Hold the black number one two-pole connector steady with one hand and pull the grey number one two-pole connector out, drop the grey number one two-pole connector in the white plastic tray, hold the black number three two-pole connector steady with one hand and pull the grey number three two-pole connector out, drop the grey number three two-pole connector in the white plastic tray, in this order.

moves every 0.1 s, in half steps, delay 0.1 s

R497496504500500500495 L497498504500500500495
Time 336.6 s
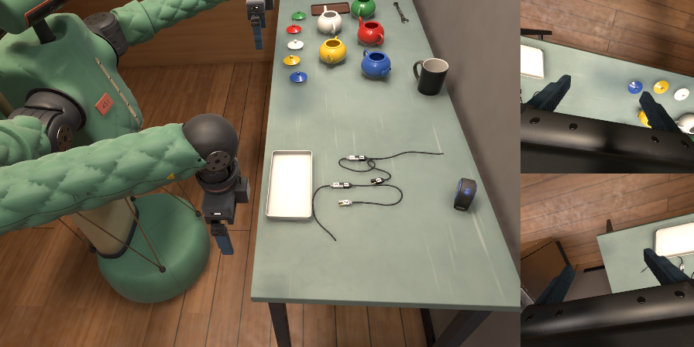C549 R474653350500600500507500600110e354590310 L488647509500600500507500600110e466646621

R494502501500500496500 L501500497
R491508500499500487490 L506504490499500498490e504492494
R483518497499500478500 L513508481500500496500e503476492
R477526498496500469494 L519510475499500494495e502464490
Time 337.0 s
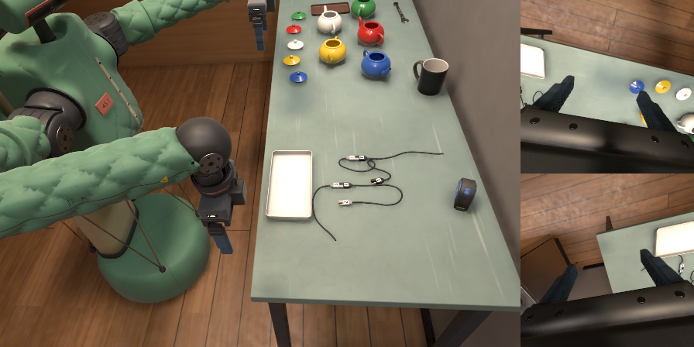C549 R473655350508600499507500600100e348596307 L490649507501600500507500600100e466644620

R474530497497500466500 L523512469498500492500e503462488
R479526499498500468500 L525512468498500492500e502456486
R483526501498500472495 L526516470499500494496e502458486
R487520501497500479500 L522512476499500494500e504468485
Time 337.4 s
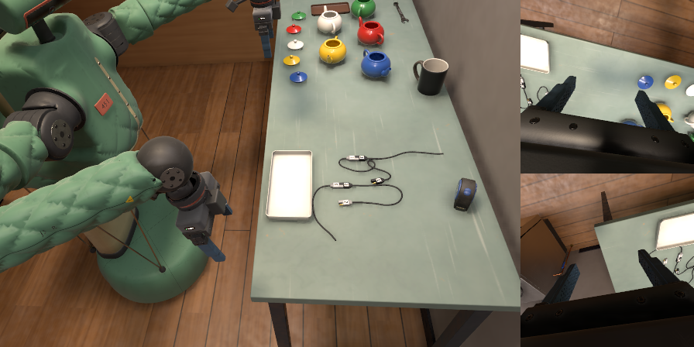C549 R468662349531595498507500600089e337619298 L495652500506600500507499600091e466634618

R490514502499500483500 L516508483e503474488
R491512504498500486500e487548491 L514506487498500496500e503478488
R491512504498500486500e481516498 L511506486498500496500e504484485
R490508502498500486500e473484504 L510504484497500495500e508492483
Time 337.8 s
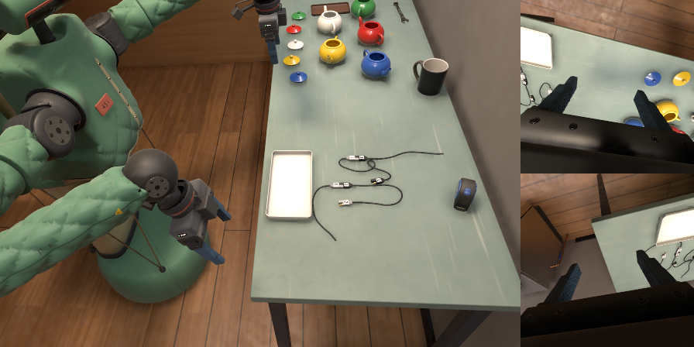C549 R468665350541591497507500600089e332631296 L499654496509600500507500600091e466629616

R491516504499500485495 L512508483499500494495
R497530508498500477500 L524514471499500494500
R504538514499500474490 L529518464498500492490
R509526515 L522512472499500494500
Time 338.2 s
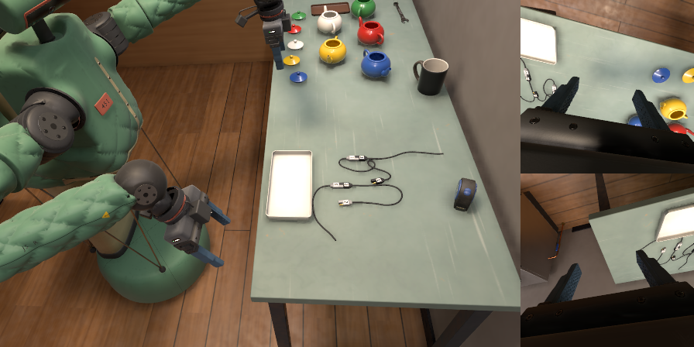C549 R468671351555584496508500600079e324623298 L504657490513599499507500600081e469629611

R511514515499500498500 L511506486500500496500
R512508512500500504500 L506502493
R513506514500500504500 L504502494499500498500
R510506513500500504500 L504502494499500498500
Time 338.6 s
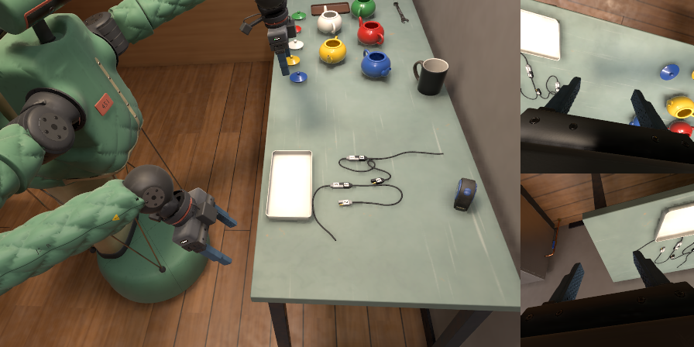C549 R471674353554584496508500600079e330632296 L506659487515599499507500600081e470629609

R511506515500500504500 L506502493499500498500
R512506512500500504500e556606487 L506502493499500498500
R510508506500500504500e555624490 L506502493501500497500
R509508505e565666498 L505502496500500496500
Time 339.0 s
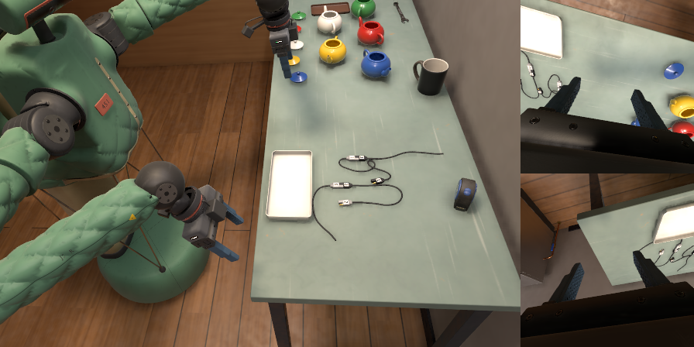C549 R474676355551586496508500600079e339648293 L508660485516599499507500600081e471629607

R510508511502500504494e585696511 L506502493498500496495
R518510516501500506500e604684524 L508504489
R530506521500500509500e608632528 L511506486499500498500
R536502525500500509500e601590527 L513510485500500496500
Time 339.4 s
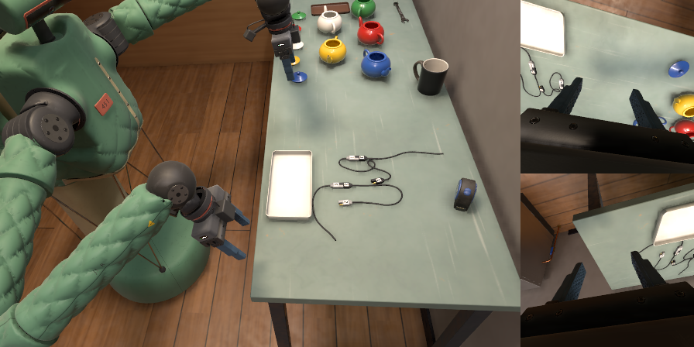C549 R478679358547588497507500600073e356680296 L510661483518598499507500600076e472630605

R536500525500500509500 L513508485
R536500525500500509495 L512506483500500496495
R552504531500500513500 L519512474499500494500
R572508539501500517495 L526520466498500492495
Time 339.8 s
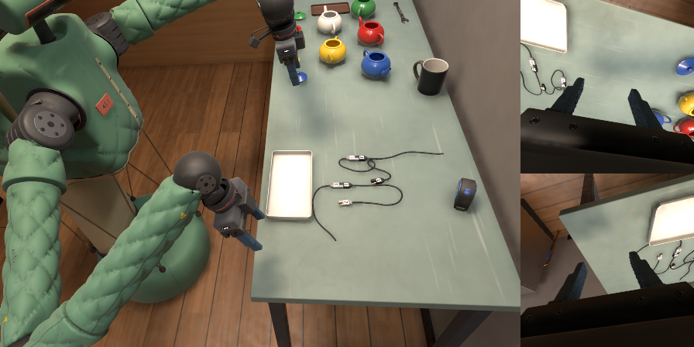C549 R487680363540592497507500600068e376691302 L513664479521598499507500600071e474631601

R587512549500500520500 L532526460498500490500
R591510552501500522495 L536528459499500489496e519510456
R592508554501500522500e635512571 L533526458499500489500
R588508551501500522494e611474554 L530524460499500489495
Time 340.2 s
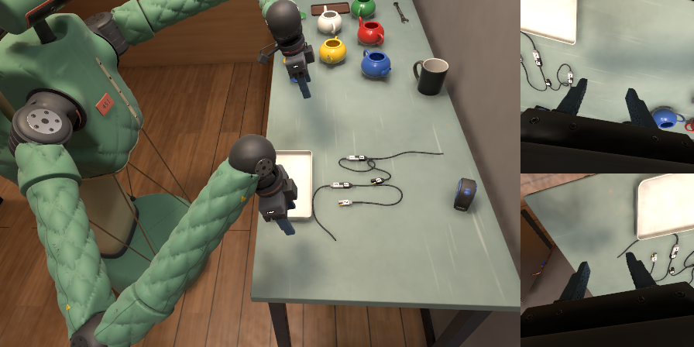C549 R507683373525597499507499600058e404697316 L521670469528596499507499600062e478632593

R589508553499500522500e602442543 L529528458498500490500
R587506549500500520495e591424539 L531528459498500490495
R591508552501500522500e592422545 L531534459499500487500
R593508551501500522497e591418552 L532534460499500487495
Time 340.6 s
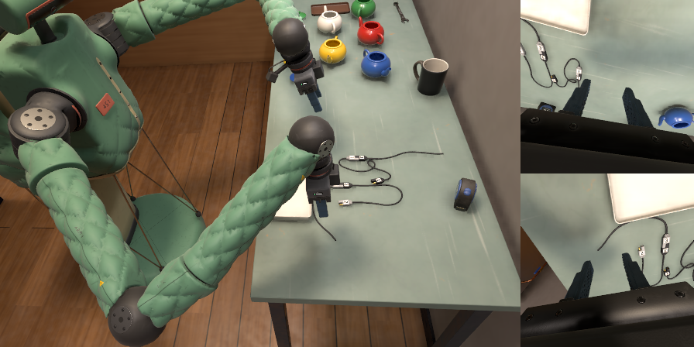C549 R526685384508600499507500600047e424682324 L528677460534594498507500600052e480635584

R590510555503502521500e590416559 L530536461498502490500
R583510558503502521500e588420569 L531532463498502490497
R577510570503500521500e592422583 L529536462499500489500
R571514579503500521500e586422590 L529538464499500489500
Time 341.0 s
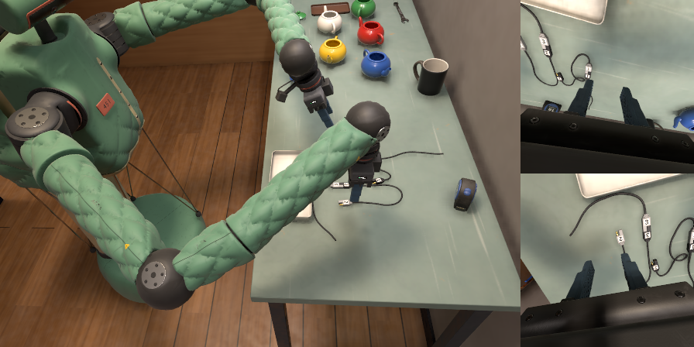C549 R545688396491600500507500600044e442664338 L535685452541591497507500600044e483639577

R560516585502500519500e583428596 L526540466499500489500
R550518592501500522500e579436607 L527538468498500490500e506520471
R538520599501500522500e576454614 L521536470498500490500e509530458
R527520604503500521500e568470616 L519528475498500492500
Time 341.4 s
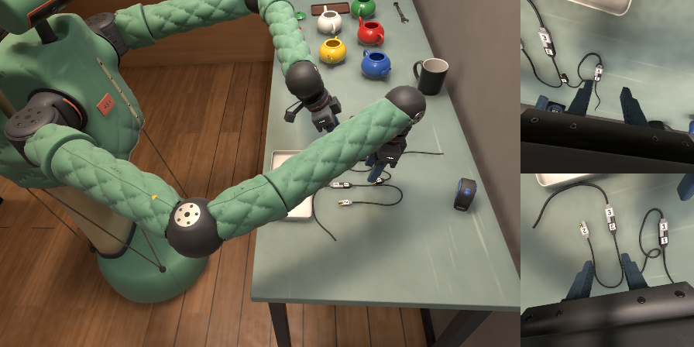C549 R556693415475597501507501600044e457650357 L541694445547588496507500600044e484642570

R519520606503500521500e566488621 L513526481499500494500
R515520603500500520500e559490625 L509514487
R510516588501500517500e549502614 L504506494
R507510567501500513500 L499500498499500498500
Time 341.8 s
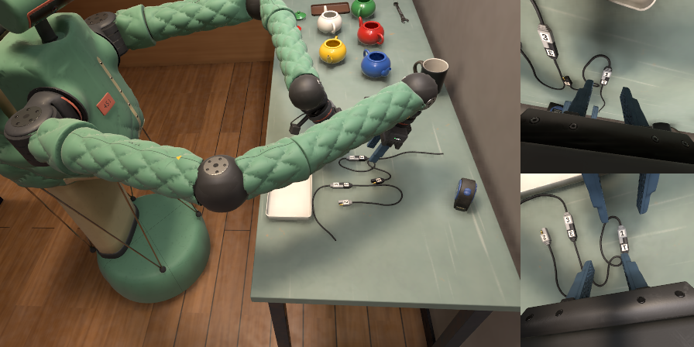C549 R560698435461592503507500600044e467645377 L544699441549587496507500600044e485645566

R504504536501502506500 L498494501
hold
R496498502500500500500
hold
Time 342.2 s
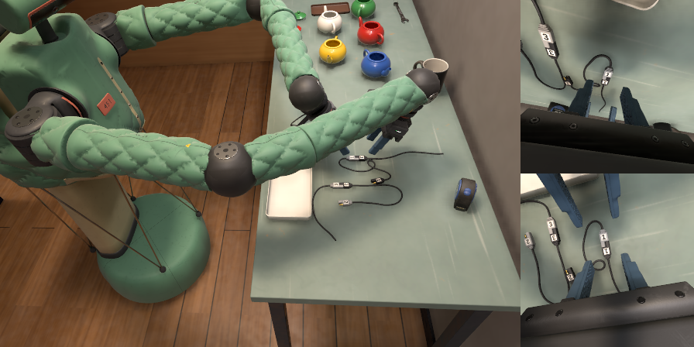C549 R561698440458591503508500600044e469646382 L544698441550587496507500600044e485645566

hold
R499498503
L497496504
L497494504
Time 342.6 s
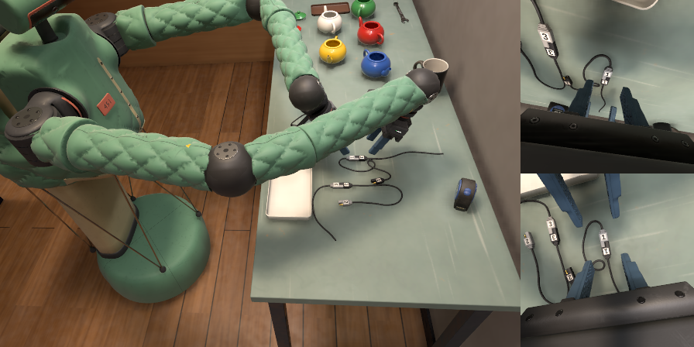C549 R561699440458591503508500600044e469647383 L544698441550587496507500600044e485645566

R496496502 L497494504
hold
hold
R486512502500502500490 L511512499500502500490
R474530501500504500485 L523530498500506500485
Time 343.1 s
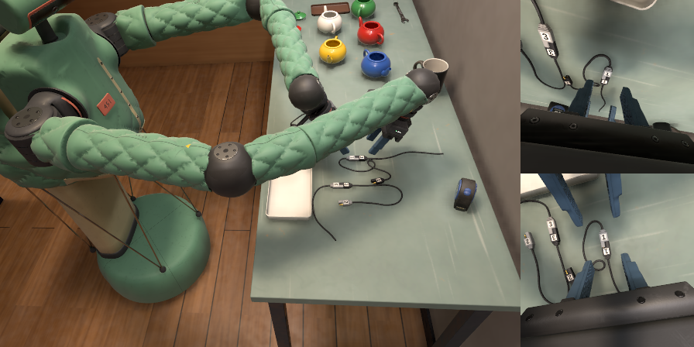C549 R561699440458591503508500600044e469647381 L544698441550587496508500600044e485645566

R473544499500504500500 L527544496
R479544499500504500500 L522546496500504500500
R487534501 L510536498e503528483
R492522502 L503524501
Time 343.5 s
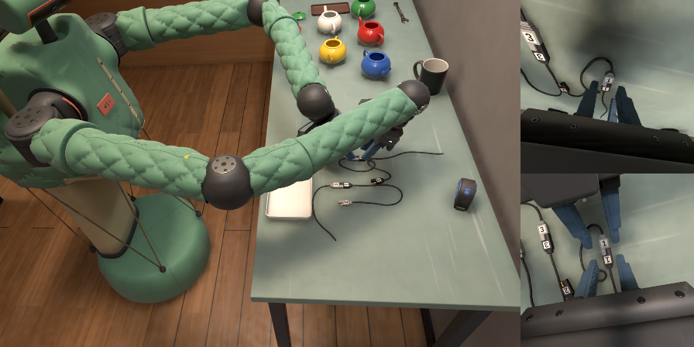C549 R556708439458591504511500599029e467652376 L549708440549587495511500599029e486651564

R495508503 L499510503
R496500502
hold
R498498501500500500495 L498496501499500498495
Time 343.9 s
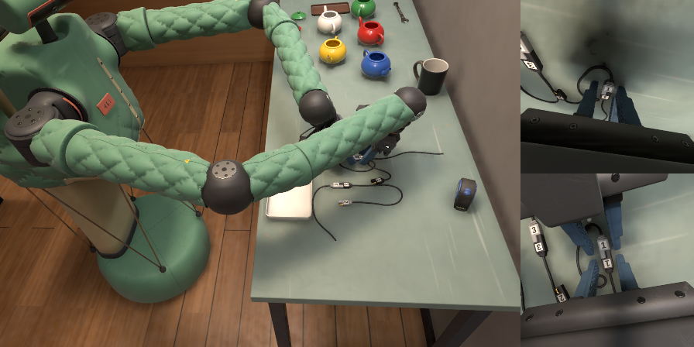C549 R556710440458591504511500599029e467653376 L550710440549587494511500599029e486652564

hold
R499496503 L496496502500500500500
hold
hold
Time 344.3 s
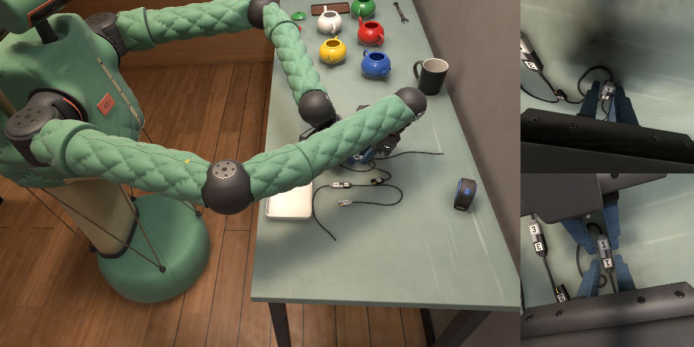C549 R556711440458591505511500599024e467653376 L550710440550587494511500599024e486652564

R496496502500500500476 L499496503500500500476
hold
hold
hold
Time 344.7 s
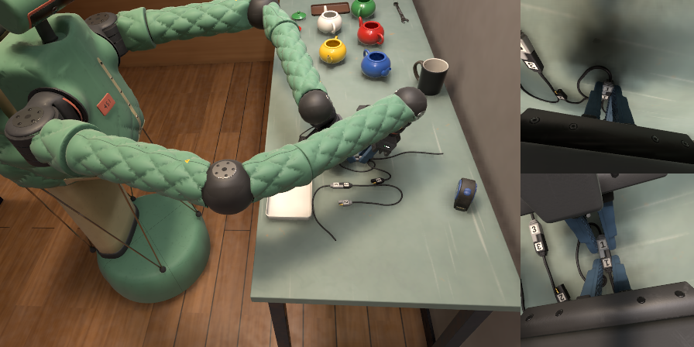C549 R556710440458591505511500599016e467653376 L550710440550587494511500599016e486652564

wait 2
L494498501
L488498503
L484498503
L479498503
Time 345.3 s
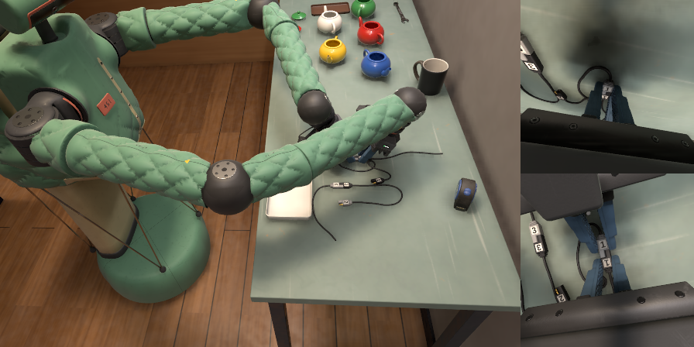C549 R555711440457590505511500599016e467654376 L549710441551586494511500599016e486652565

L475498503
L470496503
L470496503
L477490502
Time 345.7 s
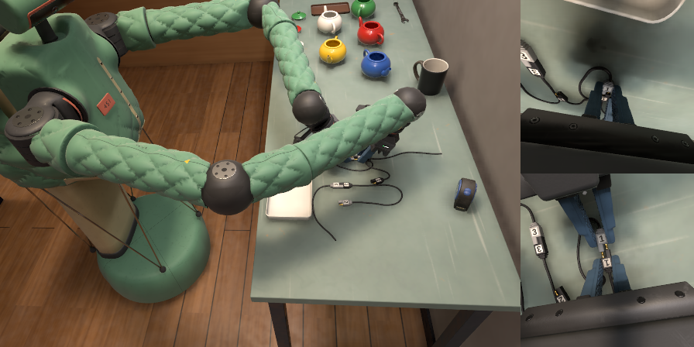C549 R555710440457590505511500599016e467654376 L545710441550586494511500599016e485652566

L488472503e500490496
L492452502
L488436503
L484438503
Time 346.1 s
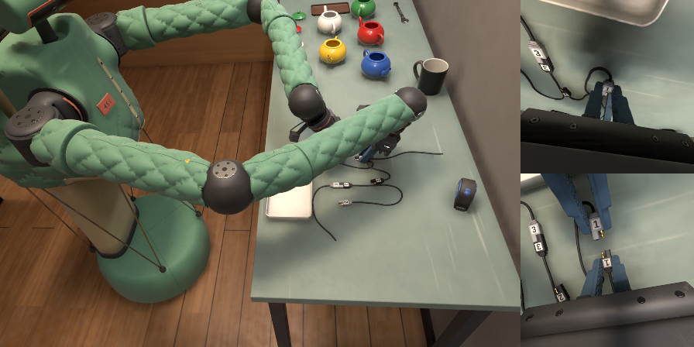C549 R556710440458591505511500599016e467653376 L543702441550587494511500599016e485647567

L488460503
hold
hold
hold
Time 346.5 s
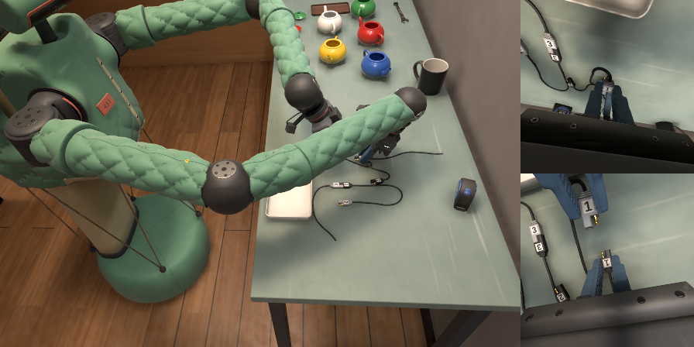C549 R556710440458590505511500599016e467653376 L541697441550587494511500599016e485645567

hold
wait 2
R495494504
hold
hold
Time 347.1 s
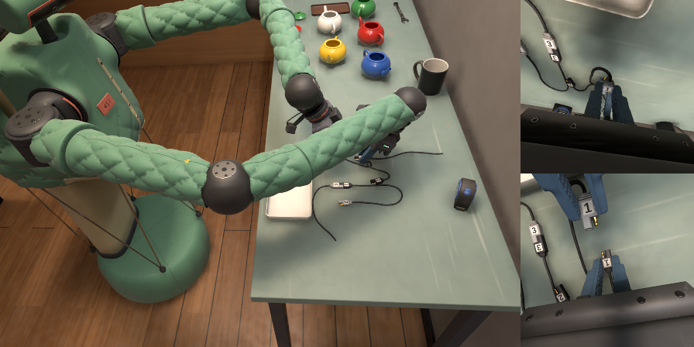C549 R555710440458590505511500599016e467653376 L541697441550587494511500599016e485645567

R498496501
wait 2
R496496502499500498515 L485478501
R499492503499500498513 L466460498
R501478502e511496528 L438448494e499478494
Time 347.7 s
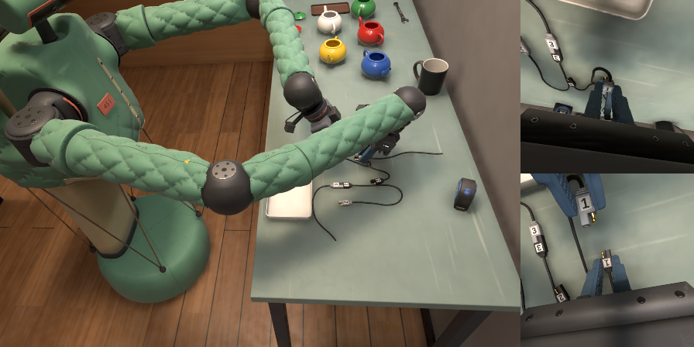C549 R556710440458591504511500599024e467653376 L538694441550587494511500599016e485643568

R505460502500500500507e514488533 L413454490e498476496
R510436498e513478538 L397470489e501488488
R513420494500500500505e514472540 L395498488e503506488
R508414479500498500500e507450528 L404536488e506524484
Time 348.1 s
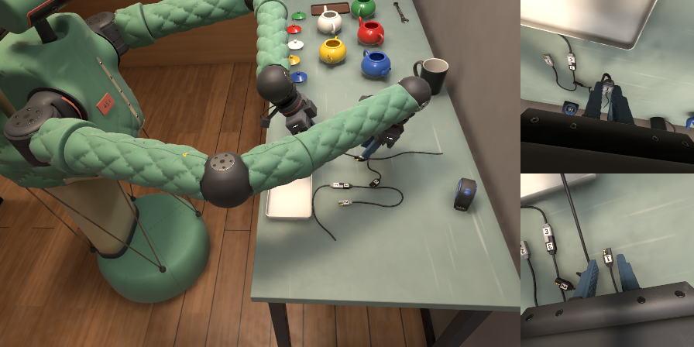C549 R558698439458591505511500599036e467646378 L519688438550586494511500599016e484638567

R494428463500496500504e498454505 L428568492
R475462441e485464472 L456582496
R457504427500498500504e475482448 L479574499
R453530423500498500500e472500440 L491556500
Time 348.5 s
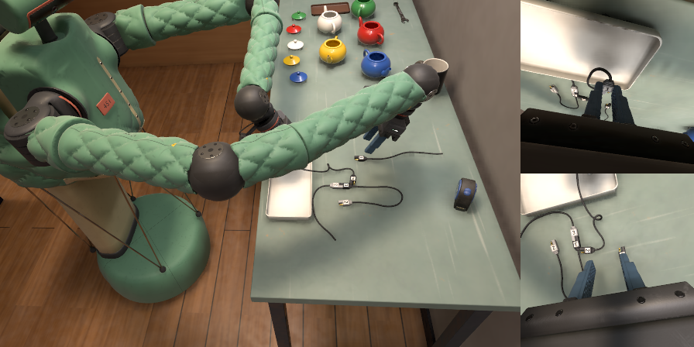C549 R553691427458591504509500600044e462636369 L509704437550587494511500599016e485646565

R456534435e476516449 L494534501
R466530452 L496516502
R477520469500498500500 L497502504500500500516
R487508486
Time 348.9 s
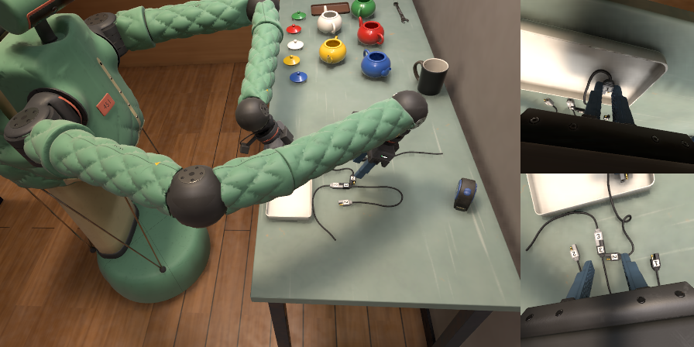C549 R547698416458591504508500600044e456638357 L508709437550587495511500599016e485649565

L499496503
hold
hold
hold
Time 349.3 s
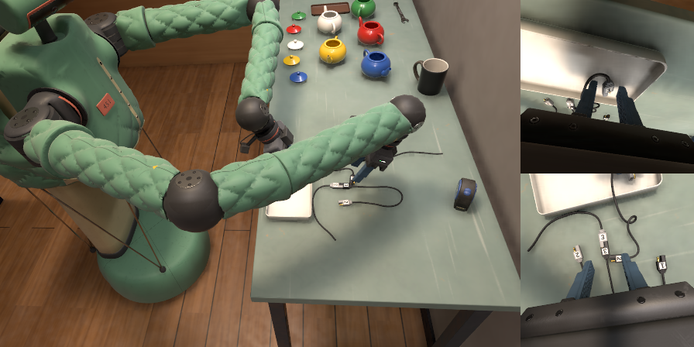C549 R546698416458591503507500600044e455638357 L508709437550587495511500599032e485649565

R496496502
hold
R498496501
hold
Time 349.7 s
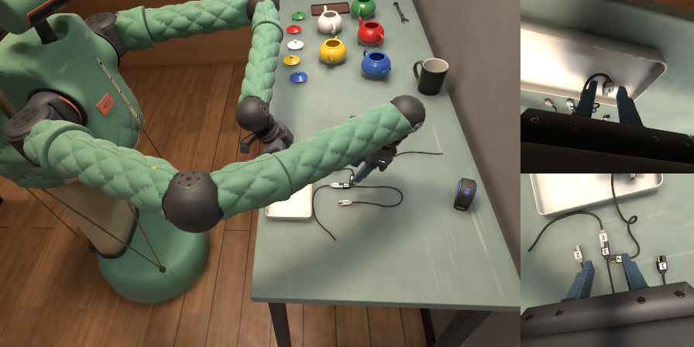C549 R546698415458591503507500600044e455638357 L508709437550587495511500599032e485649565

hold
hold
R496498502 L497478504
R498500501 L500456500500500500504
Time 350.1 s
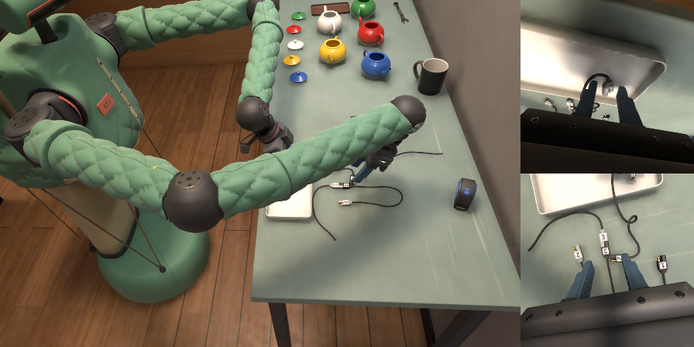C549 R546698415458591503507500600044e455638357 L509708437550587495511500599032e485648565

L510436489
R499496503 L526430475500498500508
L546450456e503482450
L560478441500496500504e504498434
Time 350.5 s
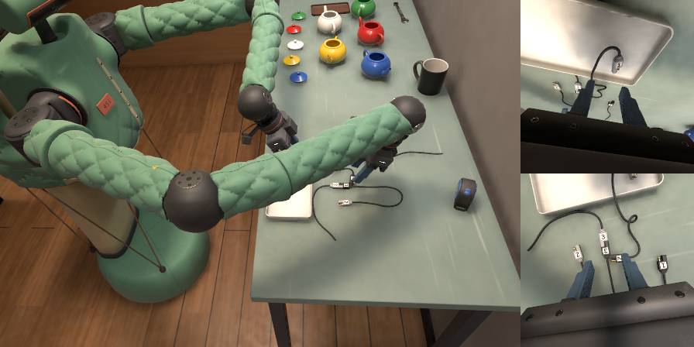C549 R546698415458591503507500600044e455638357 L514696432550587495510500599040e486642560

L569500434e504514425
L564512439499498498500e503524428
L549514455499498498500e501520442
L532508469e500518458
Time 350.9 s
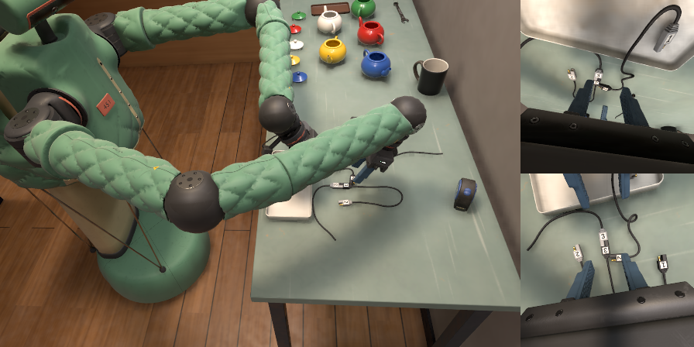C549 R546699415458591503507500600044e456638357 L527698419549587497508499600044e486643547

L516502486
hold
hold
hold
hold
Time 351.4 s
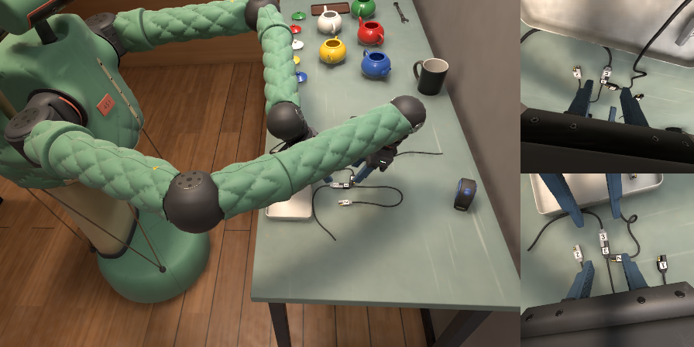C549 R546698415458591503507500600044e455638357 L529698417550587496508500600044e486644544

L498496501
L497496499
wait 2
L498496501
R499498503
hold
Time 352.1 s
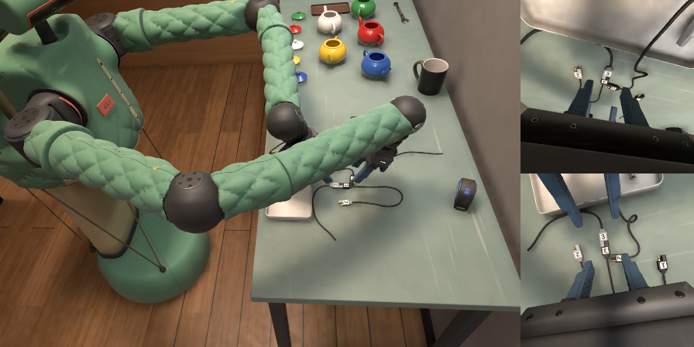C549 R546698415458591503507500600044e456638357 L529698416550587496508500600044e486644544

R490504502500502500491 L496496502
R476512500500506500500 L495496503
R469526499500506500485 L501504502500502500490
R467536500500506500500e494524487 L513520499500504500500
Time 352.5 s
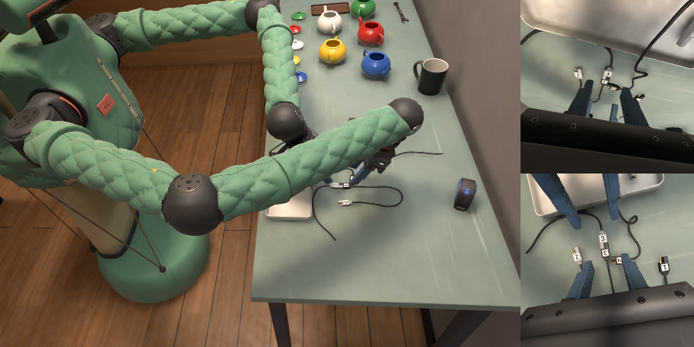C549 R543701415458591504510500600029e454640353 L529698416550587496508500600044e486644544

R474538501 L523536498500506500493
R487530501 L526544499500506500500
R499524503 L520544500
R505514502 L509530500
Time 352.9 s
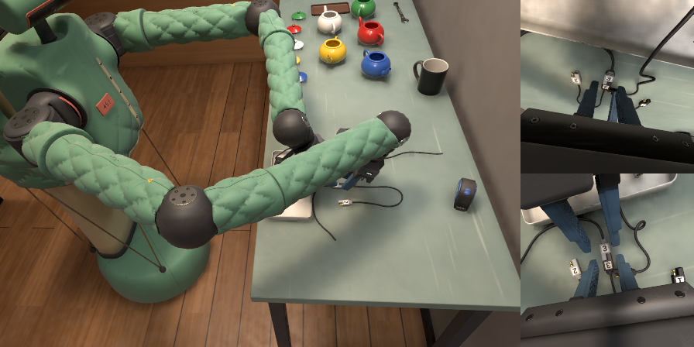C549 R540709415458591505512500599029e452643351 L534707416549587495512499599028e486650543

R505506502 L501516502
L496504502
hold
hold
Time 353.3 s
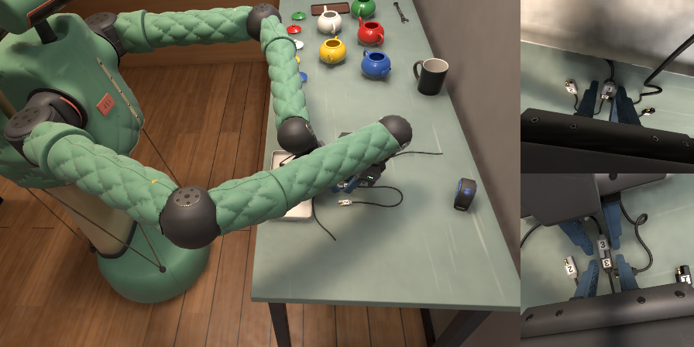C549 R541711415458591505512500599029e453644352 L535710416550587495512499599028e486651543

R498496501500502500495 L498496501497500499495
hold
L499496503500500500500
hold
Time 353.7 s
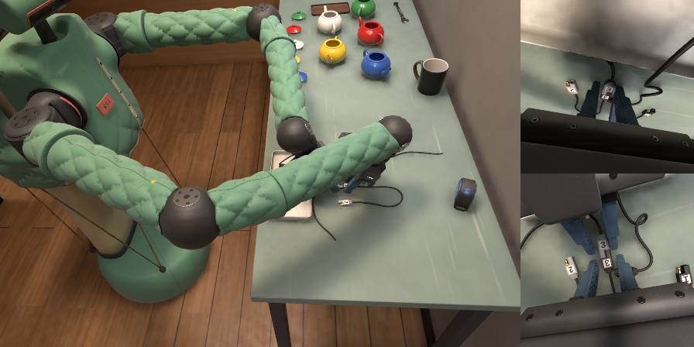C549 R541711415458591506513500599024e453644352 L535710415550586494512500599023e486652543

R496496502499500498476 L496496502500500500476
hold
hold
hold
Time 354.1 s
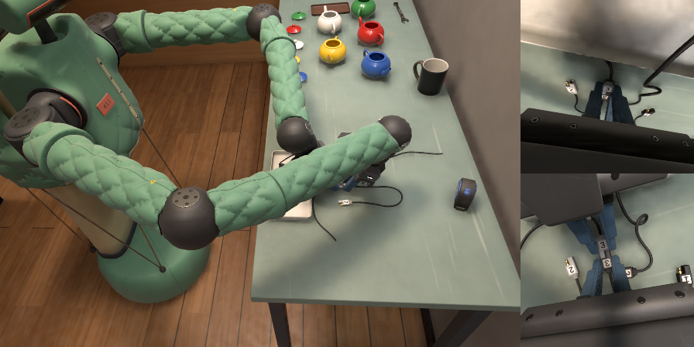C549 R541711415459591505512500599016e453644351 L535710416550587494512500599016e486652543

R500498504
hold
R499496503500500500500 L498496501
hold
hold
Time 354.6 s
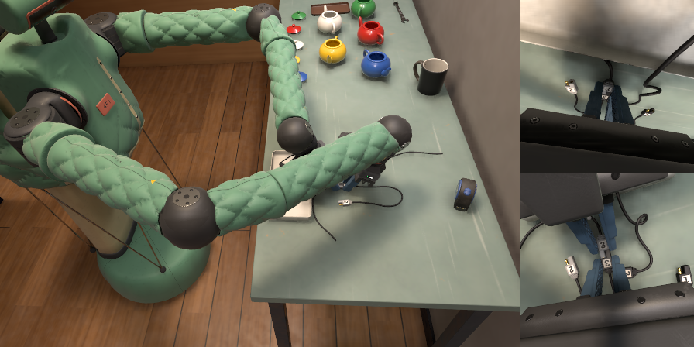C549 R541711415458591505512500599016e453644351 L535710416550587494512500599016e486652543

hold
L492496502
L487496501
L481496502
L477496502e503504496
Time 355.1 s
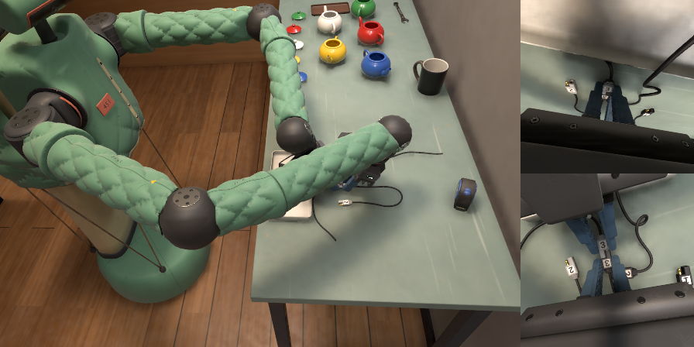C549 R540711415458590505512500599016e453644351 L534710416550586494512500599016e486652544

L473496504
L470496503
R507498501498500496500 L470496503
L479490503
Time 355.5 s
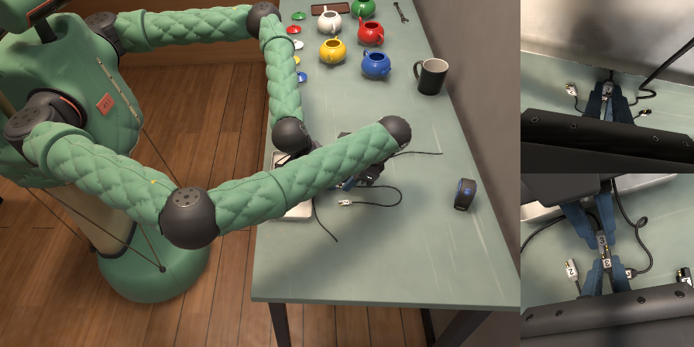C549 R541711415458591505512500599016e453644352 L530710416550586494512500599016e486651545

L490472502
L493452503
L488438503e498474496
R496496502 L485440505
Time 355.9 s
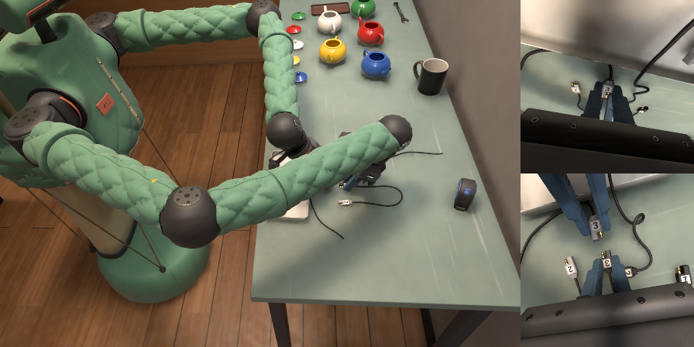C549 R541711415458591505512500599016e453644352 L528704416550587494512500599017e486646545

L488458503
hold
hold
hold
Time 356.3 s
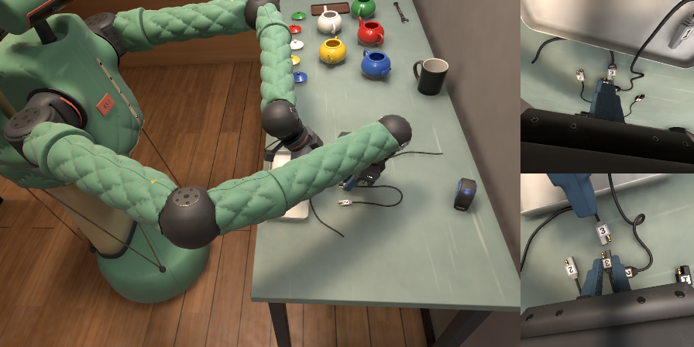C549 R541711415458591505512500599016e453644352 L526697417550587494512500599000e486644546

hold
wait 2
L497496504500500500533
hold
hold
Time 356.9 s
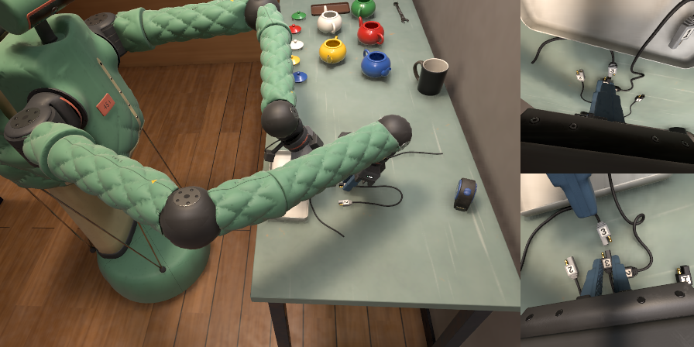C549 R541711415458591505512500599016e453644352 L526697417550587494512500599000e486644546

L498496501
hold
hold
L501502502500496500500
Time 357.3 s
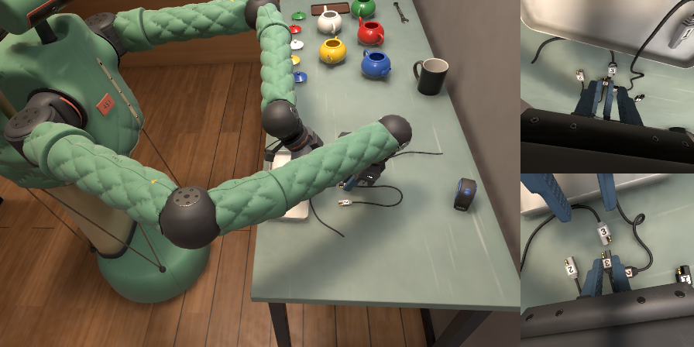C549 R541711415458591505512500599016e453644352 L526697417550587494512500599033e486644546

L504510505500492500500
L510522506500484500500
L513532509500476500500
L512536507500478500500
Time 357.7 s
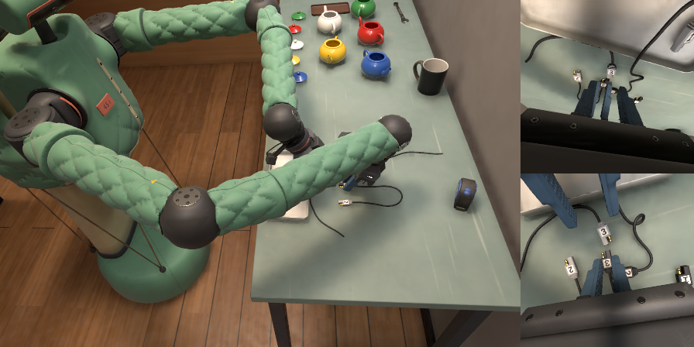C549 R541710415458591505512500599016e453644352 L528701417550587498503500600033e486646543

L507538506499486498500
L504530505
L499524503500498500500e499518489
L498514501
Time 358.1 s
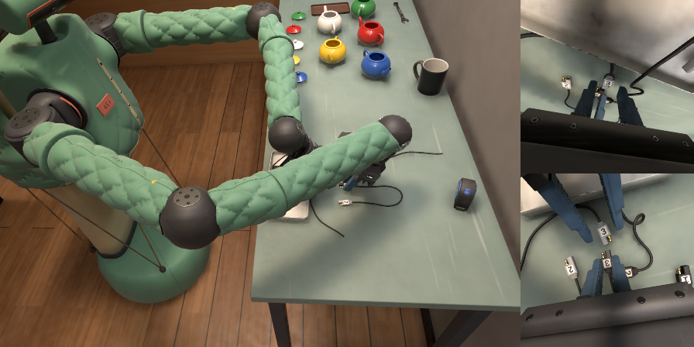C549 R541711415458591505512500599016e453644352 L530709418550586503495500600033e486650542

L498504501
hold
L497496504500500500495
hold
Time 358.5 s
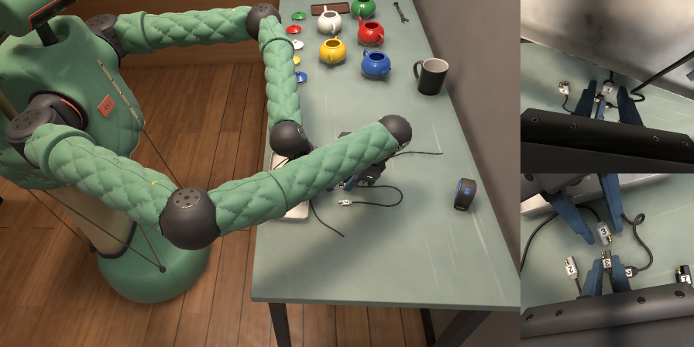C549 R541710415458591505512500599016e453645352 L530710418550587503494500600033e486650541

hold
hold
L498496501500500500472
hold
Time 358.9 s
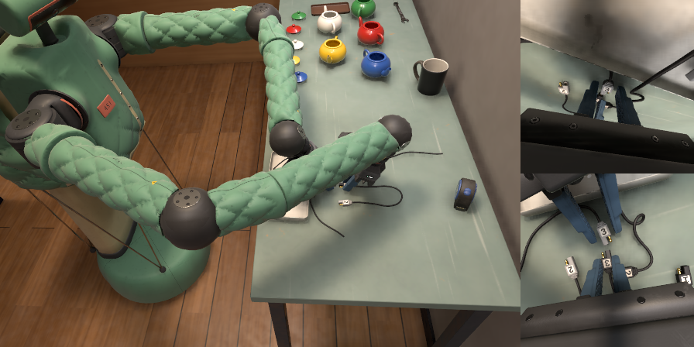C549 R541711415458591505512500599016e453645352 L530710418550587503494500600016e486650541

hold
hold
L499494503
L496482502
L495468503
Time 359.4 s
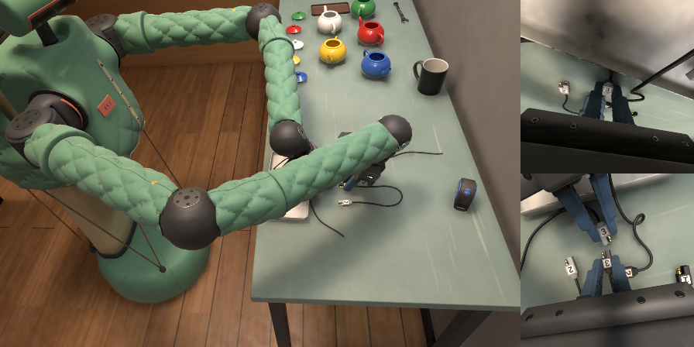C549 R541711415458591505512500599016e453645352 L530709418550587503494500600016e486650541

L489452501
L485444501
L483450501
L487464501
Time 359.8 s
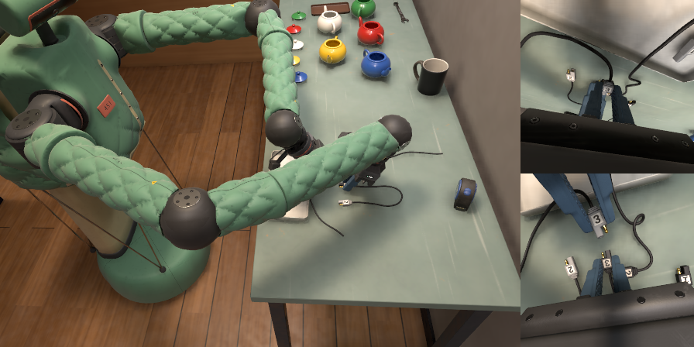C549 R541710415458591505512500599016e453645352 L528700418550587503494500600016e486645542

L492478502e500496491
Le500500491
hold
hold
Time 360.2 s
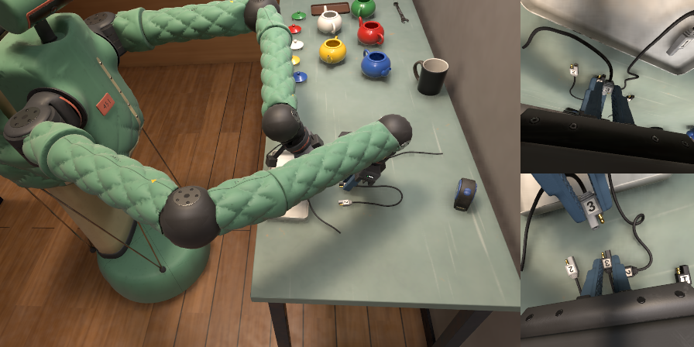C549 R541711415458591505512500599016e453644352 L527697418550587503494500600016e486643542

hold
hold
R496496502500500500515 L487482500
R498492501500500500513 L474466497
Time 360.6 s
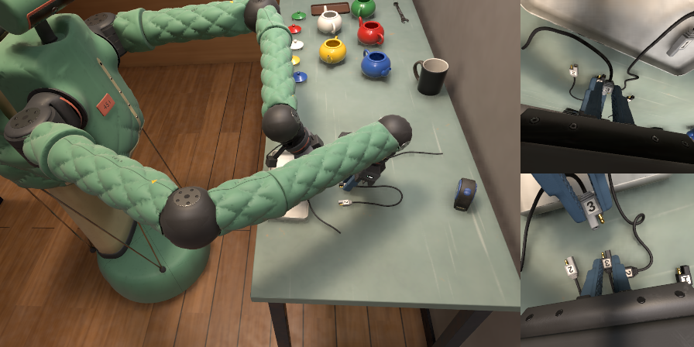C549 R541711415458591505512500599016e453644352 L526696418550587503494500600016e486643542

R501476502 L454452491
R507454501500500500533 L434452487
R515428499 L420476485e498496477
R523410492499500498540 L420510485e499508474
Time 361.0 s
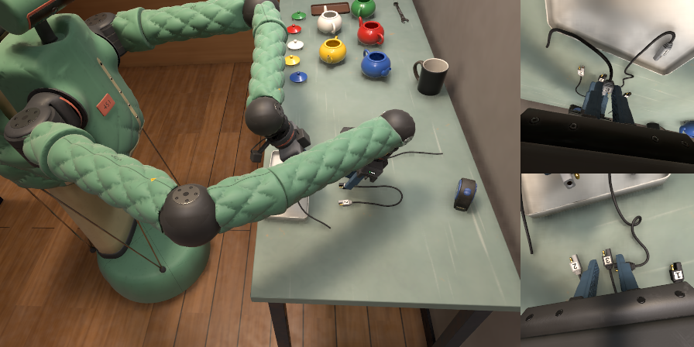C549 R543702415458591505512500599030e453641353 L514689415550587503494500600016e485639539

R532404478499500498540 L437550488e501530479
R536414468500500500540 L463574493e503550483
R532438469498500501540 L483576497e503552488
R522460476498500501500e520480537 L491558500
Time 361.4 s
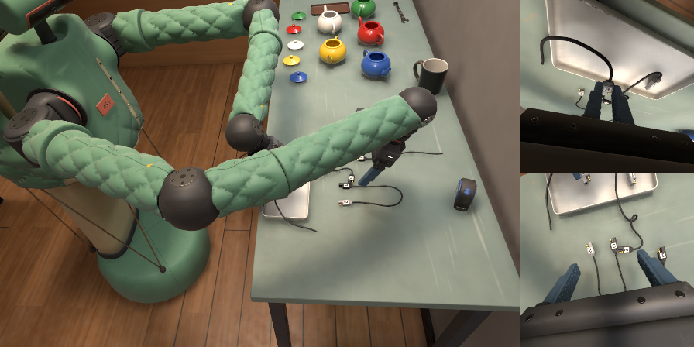C549 R550686409458591505512500599110e455634357 L505702413550587503494500600016e485645536

R509476487e515488528 L492538502
Re512500521 L492524502
L494512501
L498502501499500498516
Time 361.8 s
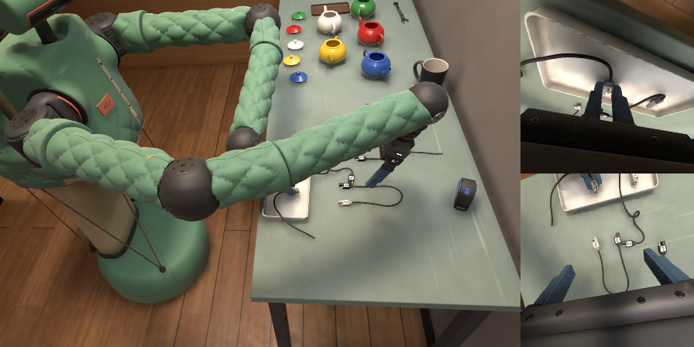C549 R551683407458591505512500599110e455630358 L504709412550587503494500600016e486648536

hold
hold
L499496503
hold
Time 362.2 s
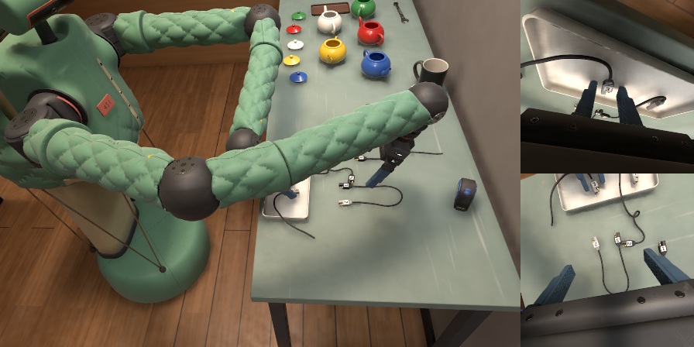C549 R551683407458591505512500599110e455630359 L504709412550586503494500600032e486648536

hold
R498496501 L497476504
L495452504500500500523
L487424510
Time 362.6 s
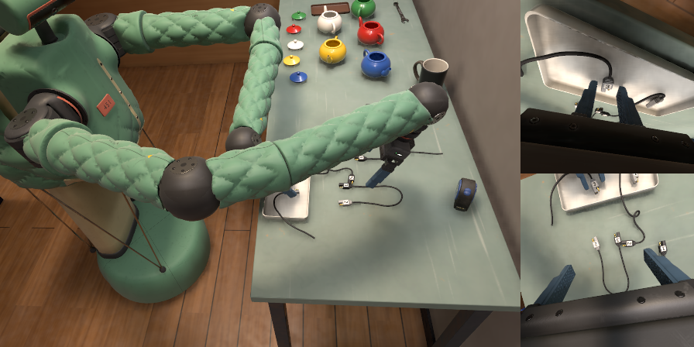C549 R551683407458591505512500599110e455630359 L504704413550586503494500600053e486646536

L475412518500500500529e498464510
L465404525e498458519
L461412530501500502534e497462517
L465428525e498472519
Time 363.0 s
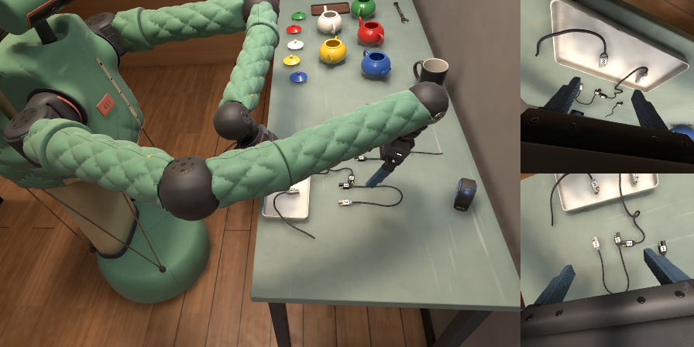C549 R551683407458591505512500599110e455630359 L498686417550586503494500600103e485636541

L475450518500500500500e499486512
L487474510e500496504
hold
hold
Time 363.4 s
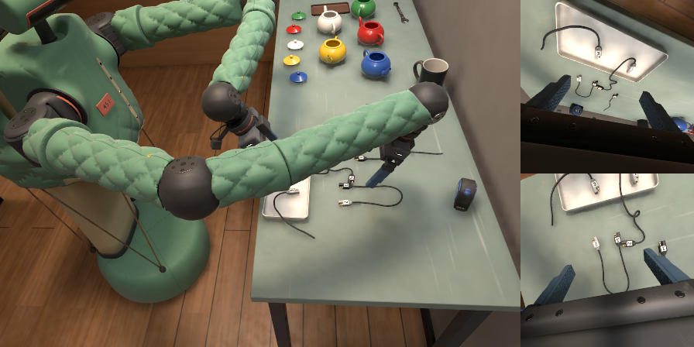C549 R551683407458591505512500599110e455630359 L495680419550586503495500600110e485633543

hold
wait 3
R496494502
hold
hold
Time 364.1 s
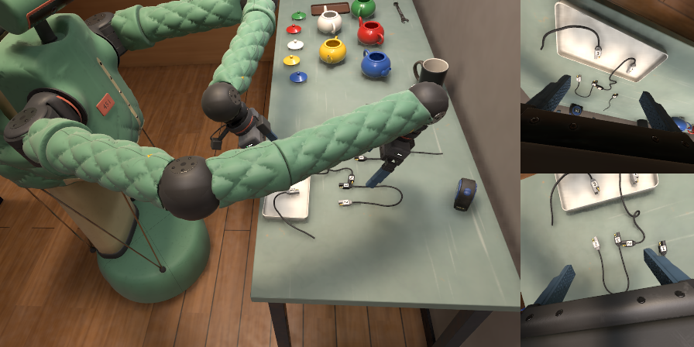C549 R551683407458591505512500599110e455630358 L495680419550587503494500600110e485633542

hold
hold
hold
hold
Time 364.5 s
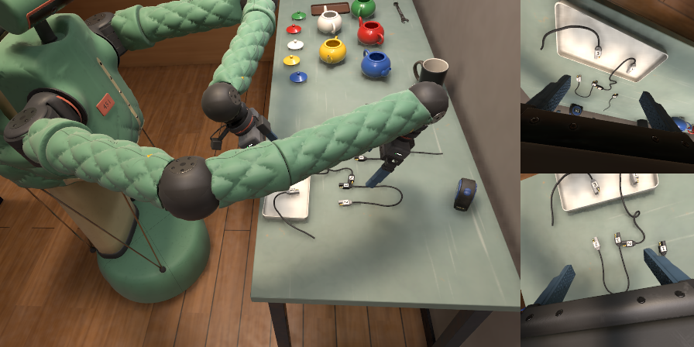C549 R551683407458591505512500599110e455630358 L495680419550587503494500600110e485633542

hold
hold
hold
hold
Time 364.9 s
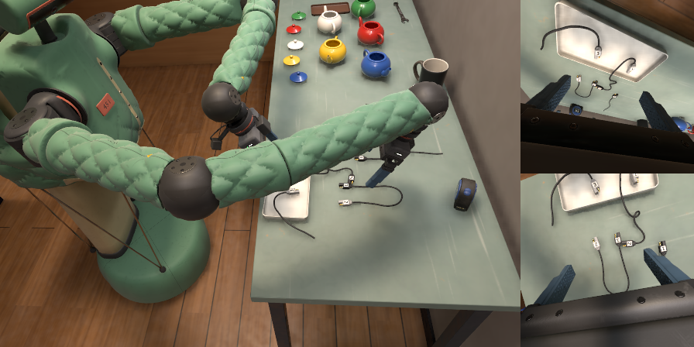C549 R551683407458591505512500599110e455630358 L495680419550587503494500600110e485633542

done
